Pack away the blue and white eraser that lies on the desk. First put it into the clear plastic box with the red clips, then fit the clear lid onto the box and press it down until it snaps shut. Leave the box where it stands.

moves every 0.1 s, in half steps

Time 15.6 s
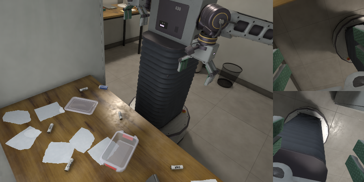C539 R502574486500600500430500572112e441533564 L566596394501600501430500572112e664555411

R499498504 L499496504500500500460
L488500511500504500460
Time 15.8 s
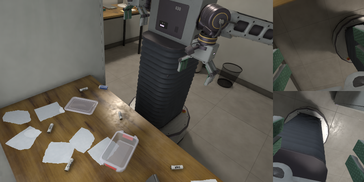C539 R502574486500600501430500572112e441533564 L565596395501600501431500572109e664555411

L469508520500508502460
L445516533497514504460
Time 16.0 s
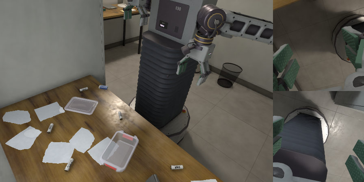C539 R502574486500600501430500572112e441533564 L561597397500600501433500574076e662553410

L425522544497518504460
L414526551497520504476
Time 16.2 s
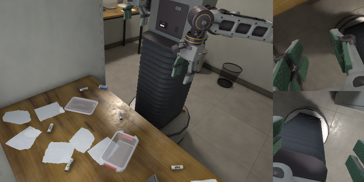C539 R502574486500600501430499572112e441533564 L553600402499600500439500579043e657550407

L408528552497522506500e421450471
L408528554499524506500e413450474
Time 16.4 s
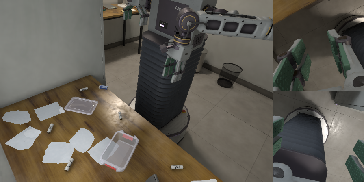C539 R502574486500600501430500572112e441533564 L544604407498600499445500584042e648544404

L410528554499524506500
L410528554499524506500
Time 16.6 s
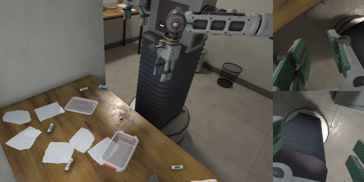C539 R502574486500600501430500572112e441533564 L534607413497600499453499588042e639540401

R502498502 L408528552499522508500
L408526552499522508500e401478489
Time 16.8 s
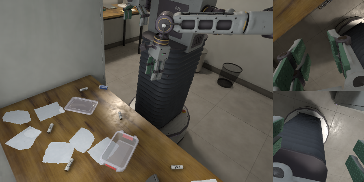C539 R502574486500600501430499572112e441533564 L525611418495600500460498591042e629537399

L408528554497524508500e398484492
L408528554497524508500e395488498
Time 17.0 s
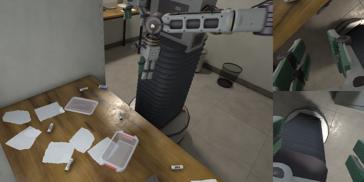C539 R502574486500600501430499572112e441533564 L516614423493600499468499595042e618535399

L408528554499524506500e397496502
L408528554499524506500e396502506
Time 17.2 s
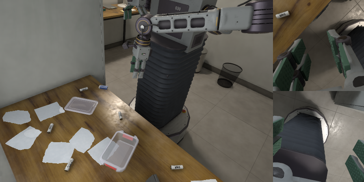C539 R502574486500600501430500572112e441533564 L506617429491600500476498597042e607534399

L410528552499522508500e400510511
L408528552499522508500e401514515
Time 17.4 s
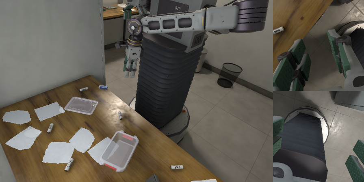C539 R502574486500600501430500572112e441533564 L496621434489599500484498599042e597535400

L410530551497522508500e405520519
L410534551497524508500e406524524
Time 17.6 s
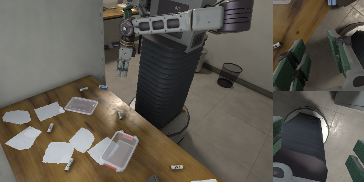C539 R502574486500600501430500572112e441533564 L487624440488599500492499600042e587536402

L412540551499524508500e407530528
L417546547499522506500e411538530
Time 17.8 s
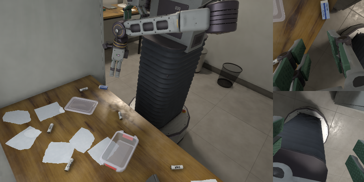C539 R502574486500600501430500572112e441533564 L480628444486599501499499600042e577539405

L423552544497522506500e419542531
L439548534497520506500e436540528
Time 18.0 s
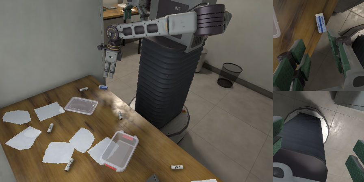C539 R502574486500600501430500572112e441533564 L472633449485599502506499600042e569543409

L456538524499514506500e457530520
L476524513499508504500
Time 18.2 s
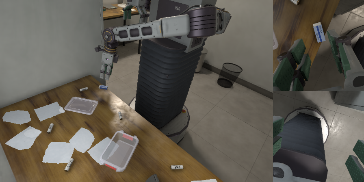C539 R502574487500600501430500572112e441533564 L466639452484599503513500599042e564546411

hold
L500500498
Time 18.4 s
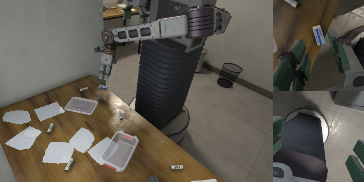C539 R502574487500600500430500572112e441533564 L466639452484599502514500599042e562547412

L502496498500500502500
hold
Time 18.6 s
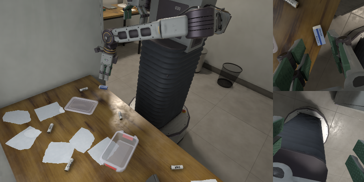C539 R502574487500600500430500572112e441533564 L466639452483599502514500599042e563547412

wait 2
L504494499
hold
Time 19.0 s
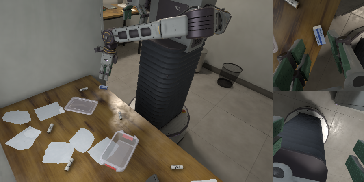C539 R502574487500600501430500572112e441533564 L466639452483599502514500599042e563547411

hold
hold
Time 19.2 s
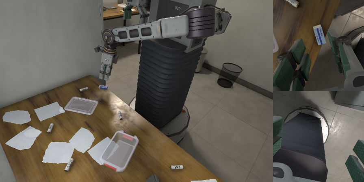C539 R502574487500600501430500572112e441533564 L466639452483598502514500599042e563547411

L497512504
L491530505
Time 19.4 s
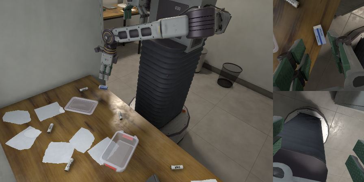C539 R502574487500600500430500572112e441533564 L466640452483598502514500599042e563547412

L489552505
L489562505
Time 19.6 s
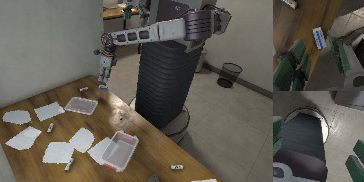C539 R502574487500600500430500572112e441533564 L465643452483599502514500599042e560551412

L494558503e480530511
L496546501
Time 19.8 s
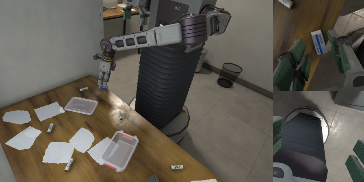C539 R502574486500600501430500572112e441533564 L463652453483599502514500599042e558554414

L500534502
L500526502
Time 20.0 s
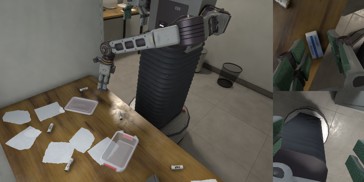C539 R502574487500600500430500572112e441533564 L463656453483599502514500599042e557556414

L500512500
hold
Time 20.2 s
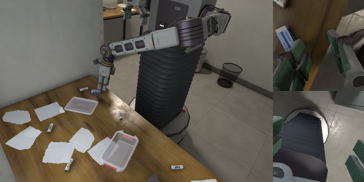C539 R502574487500600500430500572112e441533564 L463658453483599502514500599042e557557415

hold
hold
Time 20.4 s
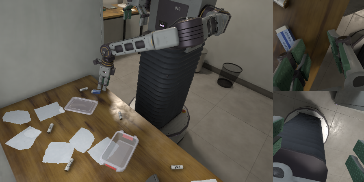C539 R502574487500600500430500572112e441533564 L463658453483598502514500599042e557557415

L504474501500498500500
L502452498500496500500
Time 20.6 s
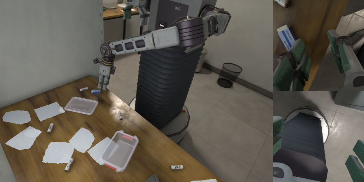C539 R502574487500600501430500572112e441533564 L463655453483599502513500599042e557557414

L492444487500494502500
L480456471500490500500
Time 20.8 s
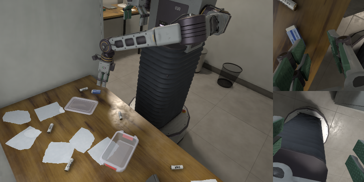C539 R502574487500600500430500572112e441533564 L462651452482598502511500599042e558554414

L470476454500488500500e491502507
L466496451500488500500e487512510
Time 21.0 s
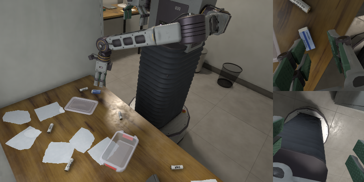C539 R502574487500600500430500572112e441533564 L458648446483598501506500600042e558554414

L473522460500490500500e484522512
L485540476500494500500
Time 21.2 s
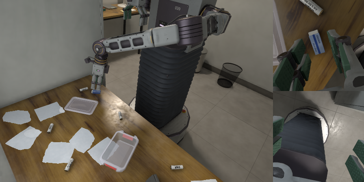C539 R502574486500600501430500572112e441533564 L455652442483599501503500600042e556556415

L495544489500496502500
L501536496500498502500
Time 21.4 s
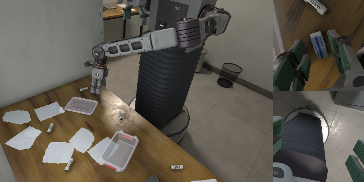C539 R502574487500600501430500572112e441533564 L454655441483599501502500600042e555559416

L502518500
hold
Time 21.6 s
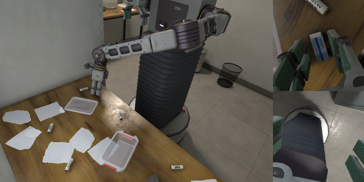C539 R502574487500600501430500572112e441533564 L454658441482598500501500600042e555561416

hold
hold
L502498500500500500473
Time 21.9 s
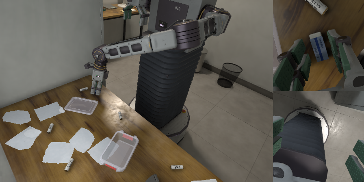C539 R502574487500600500430500572112e441533564 L454658441482598500501500600042e555560416

hold
hold
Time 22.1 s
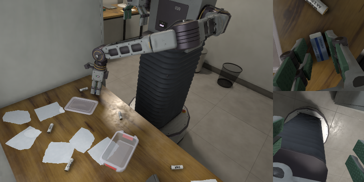C539 R502574487500600500430500572112e441533564 L454658441482598500501500600027e554561416

hold
hold
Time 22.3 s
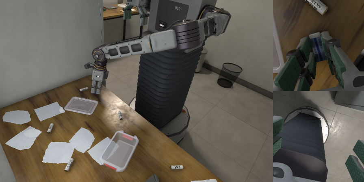C539 R502574487500600500430500572112e441533564 L454658441482598500501500600020e554561416

hold
L502492500500500500493
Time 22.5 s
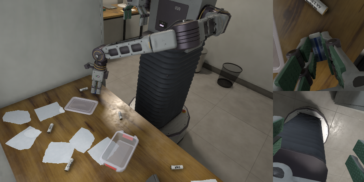C539 R502574487500600501430500572112e441533564 L454658441482598500501500600020e554561416

L502474500500500500504
L504448501
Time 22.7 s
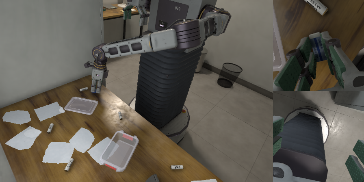C539 R502574486500600501430500572112e441533564 L454655441482598500501500600020e555560416

L507422495e511460493
L510408483
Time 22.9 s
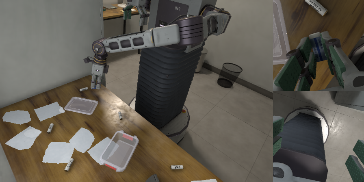C539 R502574487500600501430500572112e441533564 L455647440482598500501500600020e556556415

L522424455500502500500
L534452428500504500500
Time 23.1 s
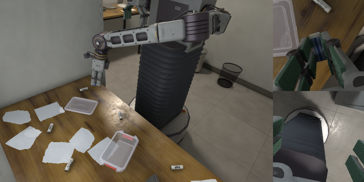C539 R502574487500600500430500572112e441533564 L457640435482598500502500600020e560551413

L543478405500504500500e551500465
L546494401500504498500e551504468
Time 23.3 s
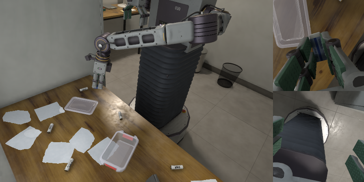C539 R502574486500600500430500572112e441533564 L461638425482598501504500600020e566551409

L548500401500504498500e546508472
L545498403500504500500e546510474
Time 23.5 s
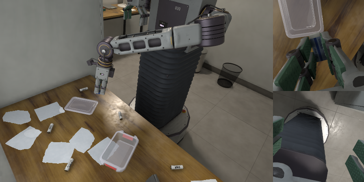C539 R502574486500600501430500572112e441533564 L466639414483598501505500600020e571551405

L546500401e548512476
L546500401500502500500e537514481
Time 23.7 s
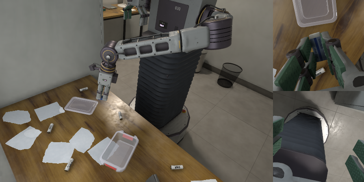C539 R502574486500600500430500572112e441533564 L470639404482598501506500600020e577552403

L546500401e532514484
L546498401498504500500e530514486
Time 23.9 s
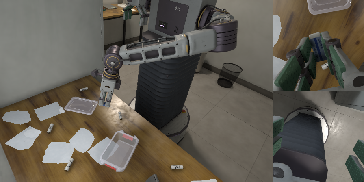C539 R502574486500600501430500572112e441533564 L474639393483598502507500600020e581553401

L545498403498504500500e530516488
L545500403e526520489
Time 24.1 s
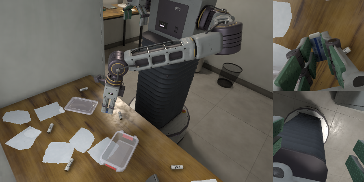C539 R502574486500600501430500572112e441533564 L479639383483598502509500600020e585554399

L545498403500504500500e517518492
L545498403e513514496
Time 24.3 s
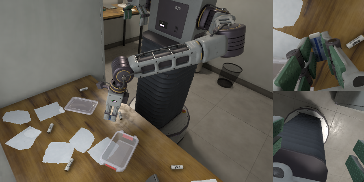C539 R502574486500600501430500572112e441532564 L484639372483598502510500599020e588556398

L545500403498504500500
L543496405
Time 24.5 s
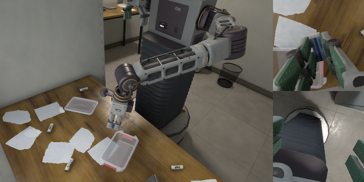C539 R502574486500600501430500572112e441533564 L488640362483598502512500599020e590557397

L545498407498502500500
L542500413500502500500
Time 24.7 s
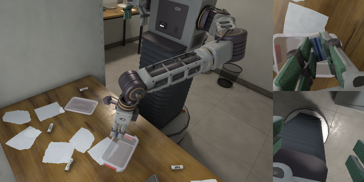C539 R502574486500600501430500572112e441533564 L491640354483598502512500599020e591560397

L531498432e479518505
L523498453498502500500e475510505
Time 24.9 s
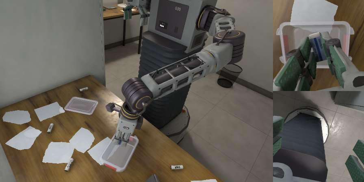C539 R502574486500600501430500572112e441533564 L495640346483598503513499599020e589561397

L513496478
L507496495
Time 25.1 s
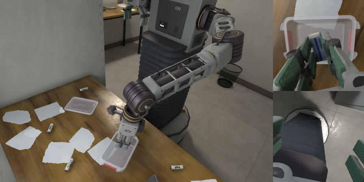C539 R502574486500600501430500572112e441533564 L496640343483598502513500599020e589561398

hold
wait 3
L499496504
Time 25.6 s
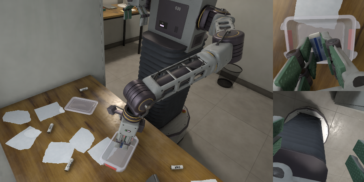C539 R502574486500600501430500572112e441533564 L496640343483598502513500599020e589561397

L499496506
L499496506
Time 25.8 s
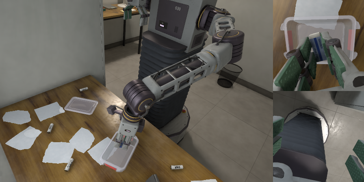C539 R502574486500600501430500572112e441533564 L496640343483598502513500599020e589561398

hold
hold
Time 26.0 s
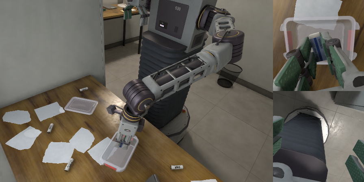C539 R502574486500600501430500572112e441533564 L496640343483598502513500599020e589561398

L493520505
L487544506
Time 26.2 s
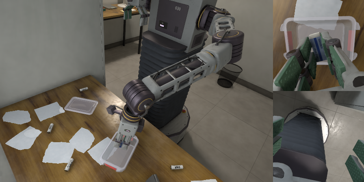C539 R502574486500600501430500572112e441533564 L495642343483598502513500599020e588562398

L489564507
L496562501
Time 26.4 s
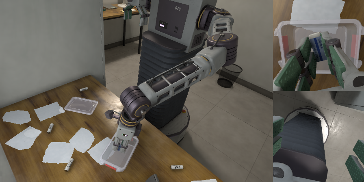C539 R502574486500600501430500572112e441533564 L494648344483599502513500599020e585566399

L502552502
L504532503
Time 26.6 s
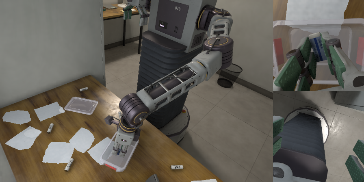C539 R502574486500600501430500572112e441533564 L494655344483599502513500599020e584570399

L501512504
L501500504500500500500
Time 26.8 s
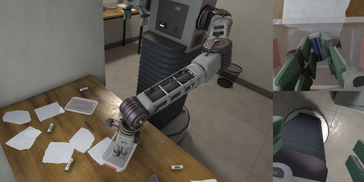C539 R502574486500600501430500572112e441533564 L494657344483598502513500599020e583571400

hold
hold
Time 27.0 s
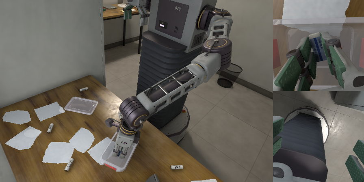C539 R502574486500600501430500572112e441533564 L494657344483598502513500599020e583571400

L502496502500500500512
hold
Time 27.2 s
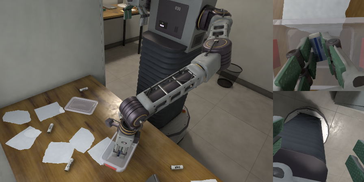C539 R502574486500600501430500572112e441533564 L494657344483598502514500599020e583571400

hold
hold
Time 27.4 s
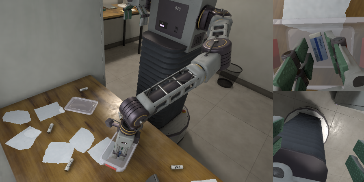C539 R502574486500600501430500572112e441533564 L494657344483598503513500599032e583571400

L501492504
L501478504
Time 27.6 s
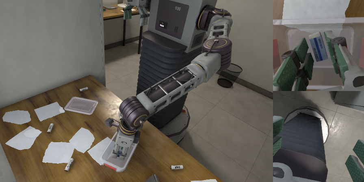C539 R502574486500600501430500572112e441533564 L494657344483598503514500599032e583571400

L502460502e494482499
L502442502e496474497
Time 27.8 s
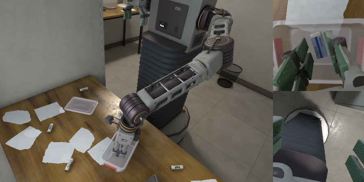C539 R502574486500600501430500572112e441533564 L494652344483598502513500599032e584569399

L502434502e498474498
L501440504e502474500
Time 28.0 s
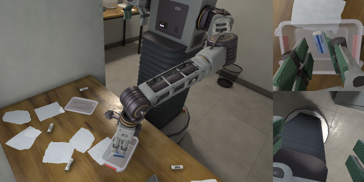C539 R502574486500600501430500572112e441533564 L494645344483598502513500599032e586565399

L501456504
L502474502
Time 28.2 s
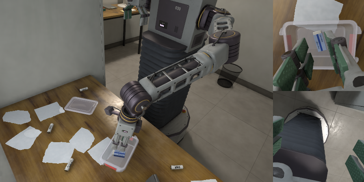C539 R502573486500600501430500572112e441533564 L494641344483598502513500599032e586562398

L502490502
hold
hold
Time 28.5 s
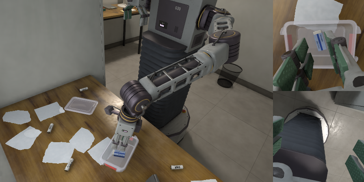C539 R502574486500600501430500572112e441533564 L494641344483599502513500599032e586562398

L487496522500500500540
L470496542500502500540
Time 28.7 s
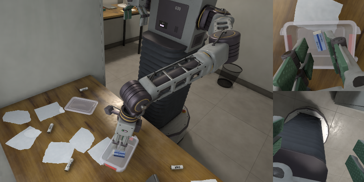C539 R502574486500600501430500572112e441533564 L494641344483599502513500599032e586562398

L449496564500502502540
L437496576500502502540
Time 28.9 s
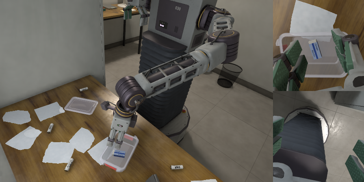C539 R502574486500600501430500572112e441533564 L488641351483598503514500599066e585562399

Re500502498 L432496586500502502540e457496516
L432496588500502500527e451494520
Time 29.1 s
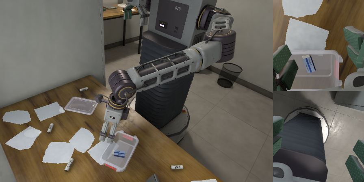C539 R502574486500600501430500572112e441533564 L481642359482598503515500599098e582561400

L432494588500502502500e447498519
L432494586500502502500e448500523
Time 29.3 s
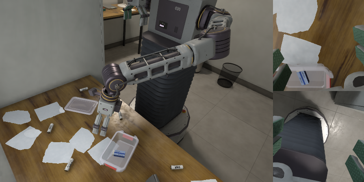C539 R502574486500600501430500572112e441533564 L476641366482598503515500599112e577560402

L432496588500502502500
L432498586
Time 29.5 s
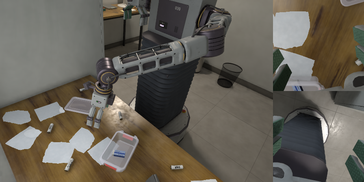C539 R502574486500600501430500572112e441533564 L467641377482598503516500599112e572560404

L432498586502502502500
L432498584e436508540
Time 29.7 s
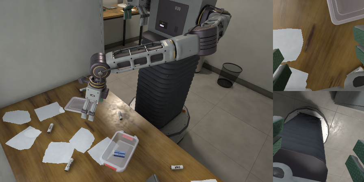C539 R502574486500600501430500572112e441533564 L461641384481598503516500599112e567561407

L434502586500502502500e436506544
L434508586500504502500e433514548
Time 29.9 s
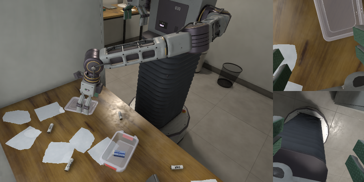C539 R502574486500600501430500572112e441533564 L452642395481598504517499599112e561561411

L436518582
L440522575500502502500
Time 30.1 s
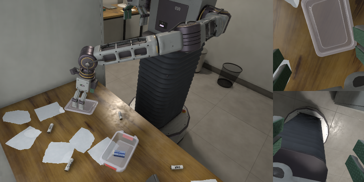C539 R502574486500600501430500572112e441533564 L447643402481598504519499598112e554562416

L456528559
L471524538
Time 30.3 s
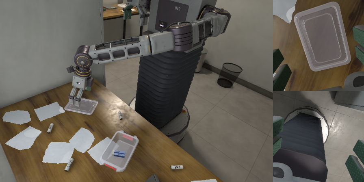C539 R502574487500600501430500572112e441533564 L440647410481598504519499598112e549566422

L487512520
hold
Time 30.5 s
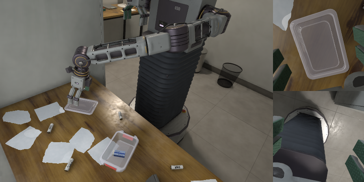C539 R502574487500600501430500572112e441533564 L438649413481598504519499598112e547567424

L504496499500500502500
hold
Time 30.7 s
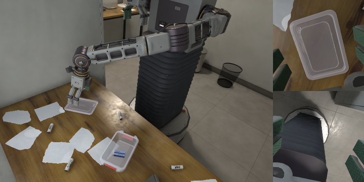C539 R502574487500600500430500572112e441533564 L438649413480598504519500598112e547567424

L504500501
L506518499
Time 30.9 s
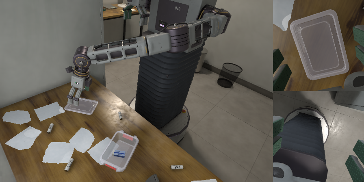C539 R502574487500600500430500572112e441533564 L438649413480598504519500598112e547567424

L508540497
L508550497500500502500
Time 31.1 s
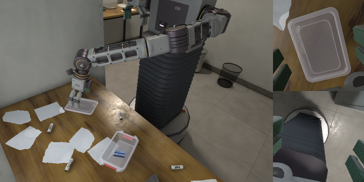C539 R502574487500600500430500572112e441533564 L438653412480598504519500598112e547570424

L506546499e494528513
L506536499e492522515
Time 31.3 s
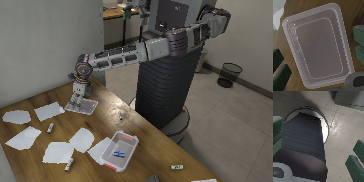C539 R502574486500600501430500572112e441533564 L439659412479598504519500598112e547573425

L504524501
L504512503
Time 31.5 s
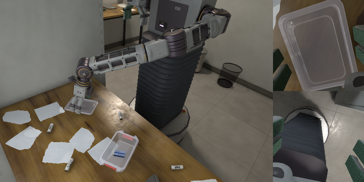C539 R502574486500600501430500572112e441533564 L439662412479598504519500598112e547574425

hold
hold
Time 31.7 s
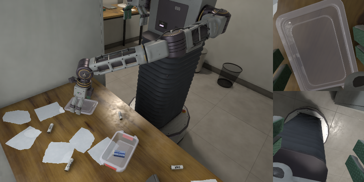C539 R502574487500600500430500572112e441533564 L439663412479598504519500598112e546575426

hold
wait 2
L506496499
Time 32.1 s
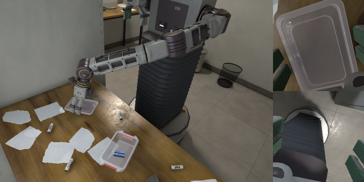C539 R502574487500600500430500572112e441533564 L439663412479598504519500598112e546574426

hold
hold
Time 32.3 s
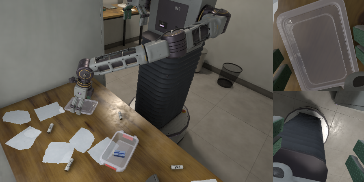C539 R502574487500600501430500572112e441533564 L439663412479598504519500598112e547574425

hold
L504496503500500500484
hold
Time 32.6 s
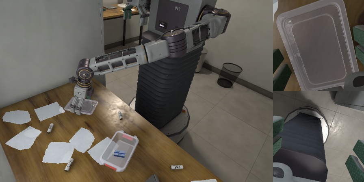C539 R502574487500600501430500572112e441533564 L439663412479598504519500598112e547574425

hold
hold
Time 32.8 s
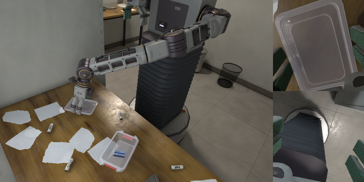C539 R502574487500600500430500572112e441533564 L439662412479598504519500598105e547574425

L504492501
L504472501
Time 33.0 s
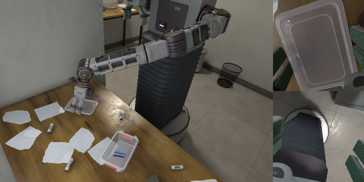C539 R502574487500600501430500572112e441533564 L439662412479598504519500598105e547574425

L504444501500496500500
L506418499500482500500
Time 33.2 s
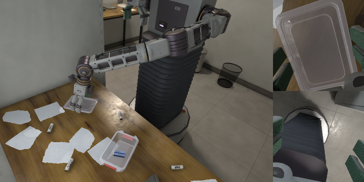C539 R502574486500600501430500572112e441533564 L439657412479598504518500598105e548571423

L513406494500468500500e513440480
L527410477500462500500
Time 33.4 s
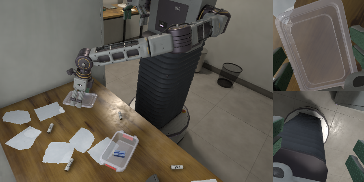C539 R502574487500600500430500572112e441533564 L440648411479598501507500600105e550565420

L546424462502462500500
L562450446502462500500
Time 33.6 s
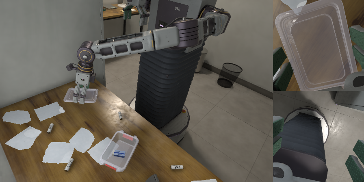C539 R502574487500600500430500572112e441533564 L444640407478598498493500600105e555558416

L571470435502462500500e554470459
L576484430502460498500e555474465
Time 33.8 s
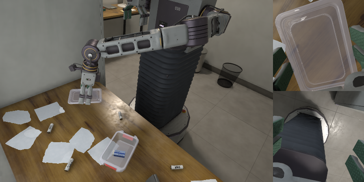C539 R502574487500600500430500572112e441533564 L451637401478598495479500598105e562554411

L576486431500460498500e553480469
L576490433500460498500e552484473
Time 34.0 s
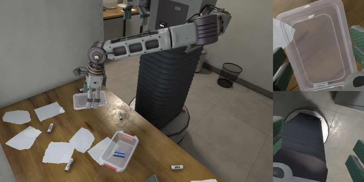C539 R502574486500600501430500572112e441533564 L458636393480598493465500594105e568551407

L576488431500462500500e550484474
L576488431500462500500
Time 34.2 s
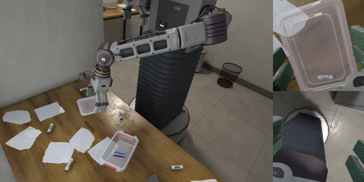C539 R502574486500600501430500572112e441533564 L466635386481598490452500588105e574549404

L576488431500462498500
L576488433500462498500
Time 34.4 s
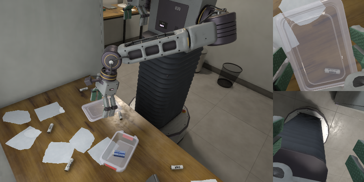C539 R502574486500600501430500572112e441533564 L474634378483598487440500580105e580548402

L573488435502462500500e542492486
L574488433500460500500e542488489
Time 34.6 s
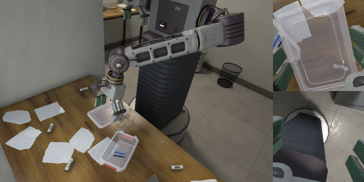C539 R502574486500600501430500572112e441533564 L481634371484598485430499571105e586546400

L574488433500462498500e538494491
L576488433500462498500e536498491
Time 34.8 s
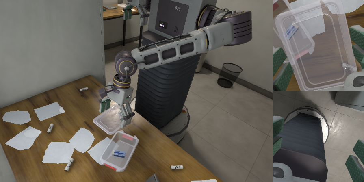C539 R502574486500600501430500572112e441533564 L489633364487598483420500560105e591545399

L571488437500462500500e531498492
L557490449500468500500
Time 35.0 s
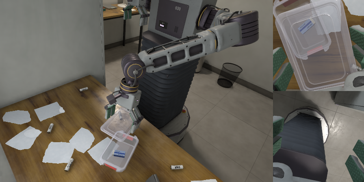C539 R502574486500600501430500572112e441533564 L496632357489598482413499549105e595545398

L544490461500478500500
L525494481498488498500
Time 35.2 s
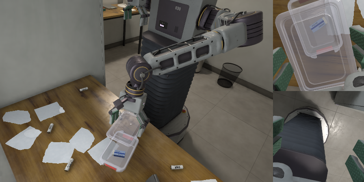C539 R502574486500600501430500572112e441533564 L500631353491598482409499542105e598545397

hold
L499496504
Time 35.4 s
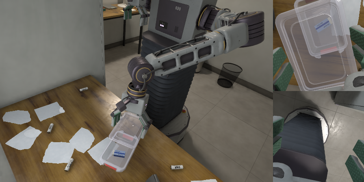C539 R502574486500600501430500572112e441533564 L502631351492598481408500539105e598545397

hold
hold
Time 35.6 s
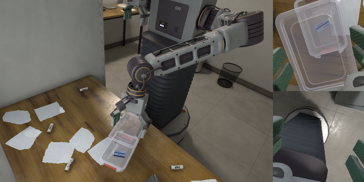C539 R502574486500600501430500572112e441533564 L502631352492598481408500539105e598544397

hold
L499496504
L497498506
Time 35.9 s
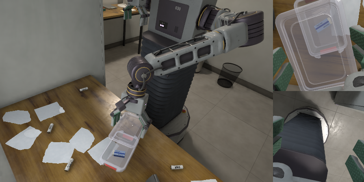C539 R502574486500600501430500572112e441533564 L502631352492598481408500539105e598544397

hold
hold
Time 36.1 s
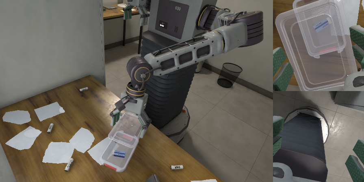C539 R502574486500600501430500572112e441533564 L502631352492598481408500539105e598545397

hold
L491512489
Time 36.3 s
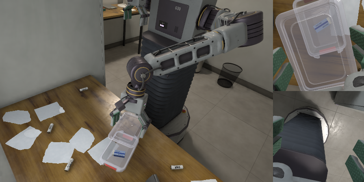C539 R502574486500600501430500572112e441533564 L501631352492598481408500539105e598545397

L481532475
L471556464502500500500
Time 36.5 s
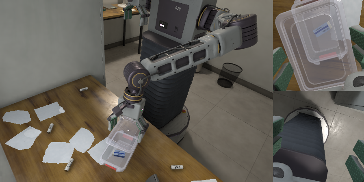C539 R502574486500600501430500572112e441533564 L499636348492598481408500539105e594547398

L467566461e430558511
L477562473e444546513
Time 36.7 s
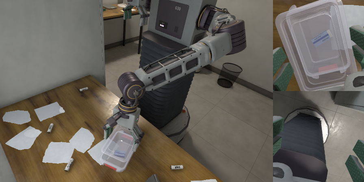C539 R502574486500600501430500572112e441533564 L495644344492598482408500539105e587553398

L490550487
L498532498
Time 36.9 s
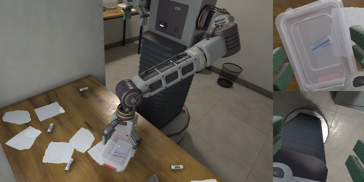C539 R502574486500600501430500572112e441533564 L494649343492598482408500539105e584556399

L500520502498500502500
L502508502
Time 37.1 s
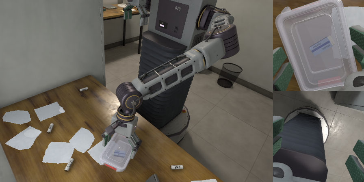C539 R502574486500600501430500572112e441533564 L494651343492598481408500539105e584558399

hold
hold
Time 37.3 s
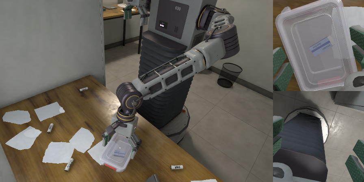C539 R502574486500600501430500572112e441533564 L495651343491598481408499539105e584558399

L500500502500500500510
hold
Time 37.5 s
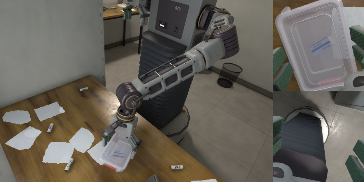C539 R502574486500600501430500572112e441533564 L494651343492598481408499539107e584558399

hold
hold
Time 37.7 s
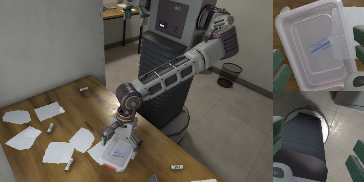C539 R502574486500600501430500572112e441533564 L494651343492598481408499539112e583558399

L501492504
L500478500
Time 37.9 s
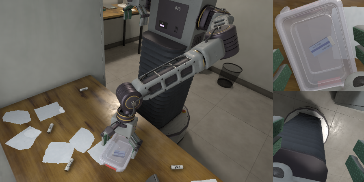C539 R502574486500600501430500572112e441533564 L494651343492598481408499539112e583558399

L497464492
L492464483
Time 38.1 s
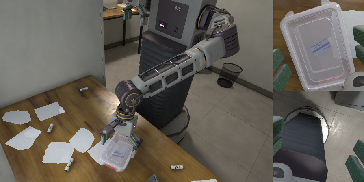C539 R502574486500600501430500572112e441533564 L494647342491598481408499539112e583557399

L491474479
L494486485
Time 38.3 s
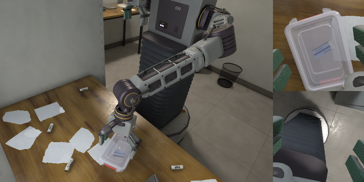C539 R502574486500600501430500572112e441533564 L492645339491598481408499539112e581558400

hold
hold
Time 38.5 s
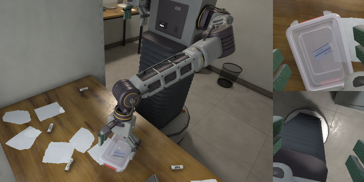C539 R502574486500600501430500572112e441533564 L492645339492598481408499539112e581558400

hold
hold
hold
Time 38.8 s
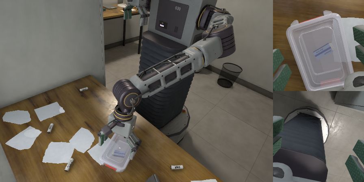C539 R502574486500600501430500572112e441533564 L492645339491598481408499539112e581558400

L502496502500500500460
L502496502500500500460
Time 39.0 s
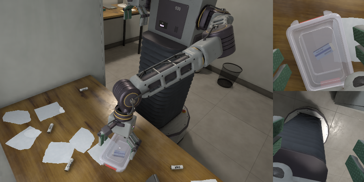C539 R502574486500600501430500572112e441533564 L492645339491598481408499539109e581558400

L502496502500500500460
L501496504500500500464
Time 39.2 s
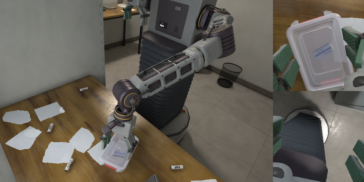C539 R502574486500600501430500572112e441533564 L492645339492598481408499539076e581558400

hold
L502496502
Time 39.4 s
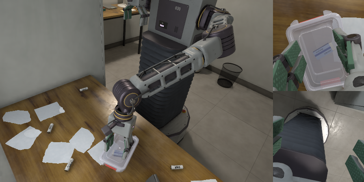C539 R502574486500600501430500572112e441533564 L492645339492598482408499539060e581558400

L502502502
L502510502
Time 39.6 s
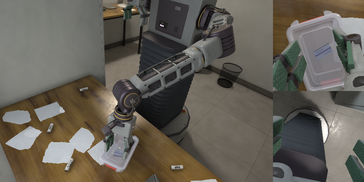C539 R502574486500600501430500572112e441533564 L492645339491598482408499539060e581558400

L502516502
L502518502
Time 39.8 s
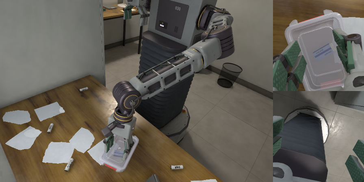C539 R502574486500600501430500572112e441533564 L492646339492598482408499539060e580559401

L502520502
L502520502500500500497
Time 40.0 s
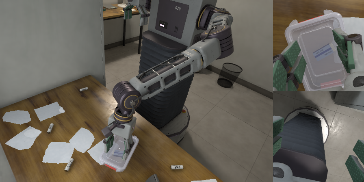C539 R502573487500600500430500572112e441533564 L492647339492598481408499539061e580560401

L502520502500500500507
hold
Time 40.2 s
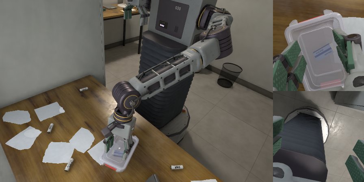C539 R502574487500600500430500572112e441533564 L492647339492598482408500539060e579560401

L502520502498500502490
L502520502498500502497
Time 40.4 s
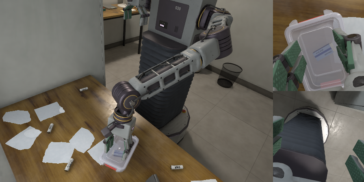C539 R502574487500600500430500572112e441533564 L492647339492598482408500539060e579560401

hold
L502522502
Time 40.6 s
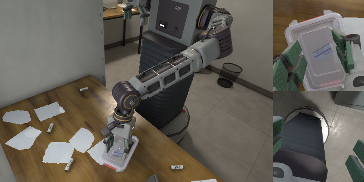C539 R502574487500600500430500572112e441533564 L492647339492598481408500539059e579560401

hold
hold
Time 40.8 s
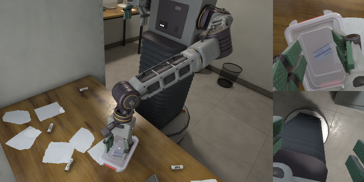C539 R502574487500600500430500572112e441533564 L492647339492598481408500539058e579560401

L504496503500502502540
L503468504500502502540e506482497
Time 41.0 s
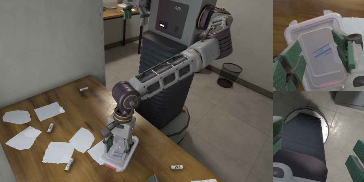C539 R502574486500600501430500572112e441533564 L492647339492598482408500539067e579560401

L507428509498500502540e523458495
L513398524498500502527e531440492
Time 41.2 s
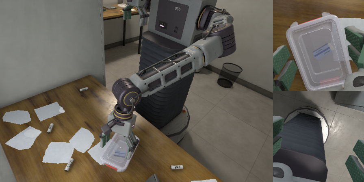C539 R502574486500600501430500572112e441533564 L492641339492598481408500540103e582556400

L524396544e547434492
L531412555
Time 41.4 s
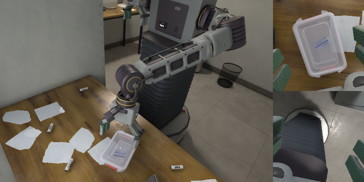C539 R502573486500600501430500572112e441532564 L495630343491598481408499540111e588548399

L528436550
L521456539
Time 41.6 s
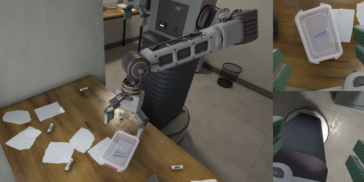C539 R502573487500600500430500572112e441533564 L498623348491598480408499540111e594543398

L511476522
hold
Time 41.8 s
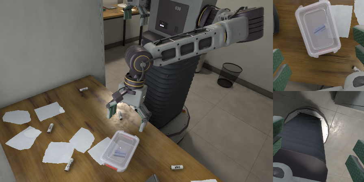C539 R502574486500600501430500572112e441533564 L499621350491598481408499540111e597541398

L501496504
hold
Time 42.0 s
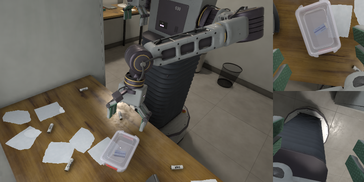C539 R502574486500600501430500572112e441533564 L499621350491598481408499540111e597541398

hold
hold
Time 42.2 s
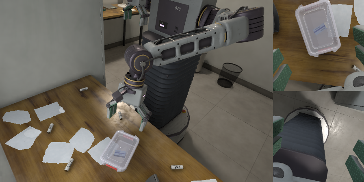C539 R502574486500600501430500572112e441533564 L499621351491598481408500540111e597541398

hold
hold
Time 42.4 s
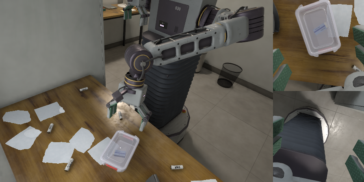C539 R502574486500600501430500572112e441533564 L499621351491598481408500540111e597541398

hold
hold
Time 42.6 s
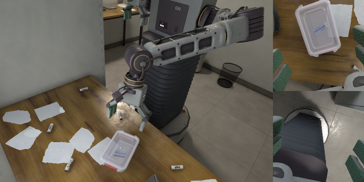C539 R502574486500600501430500572112e441533564 L499621351491598481408500540111e597541398

done
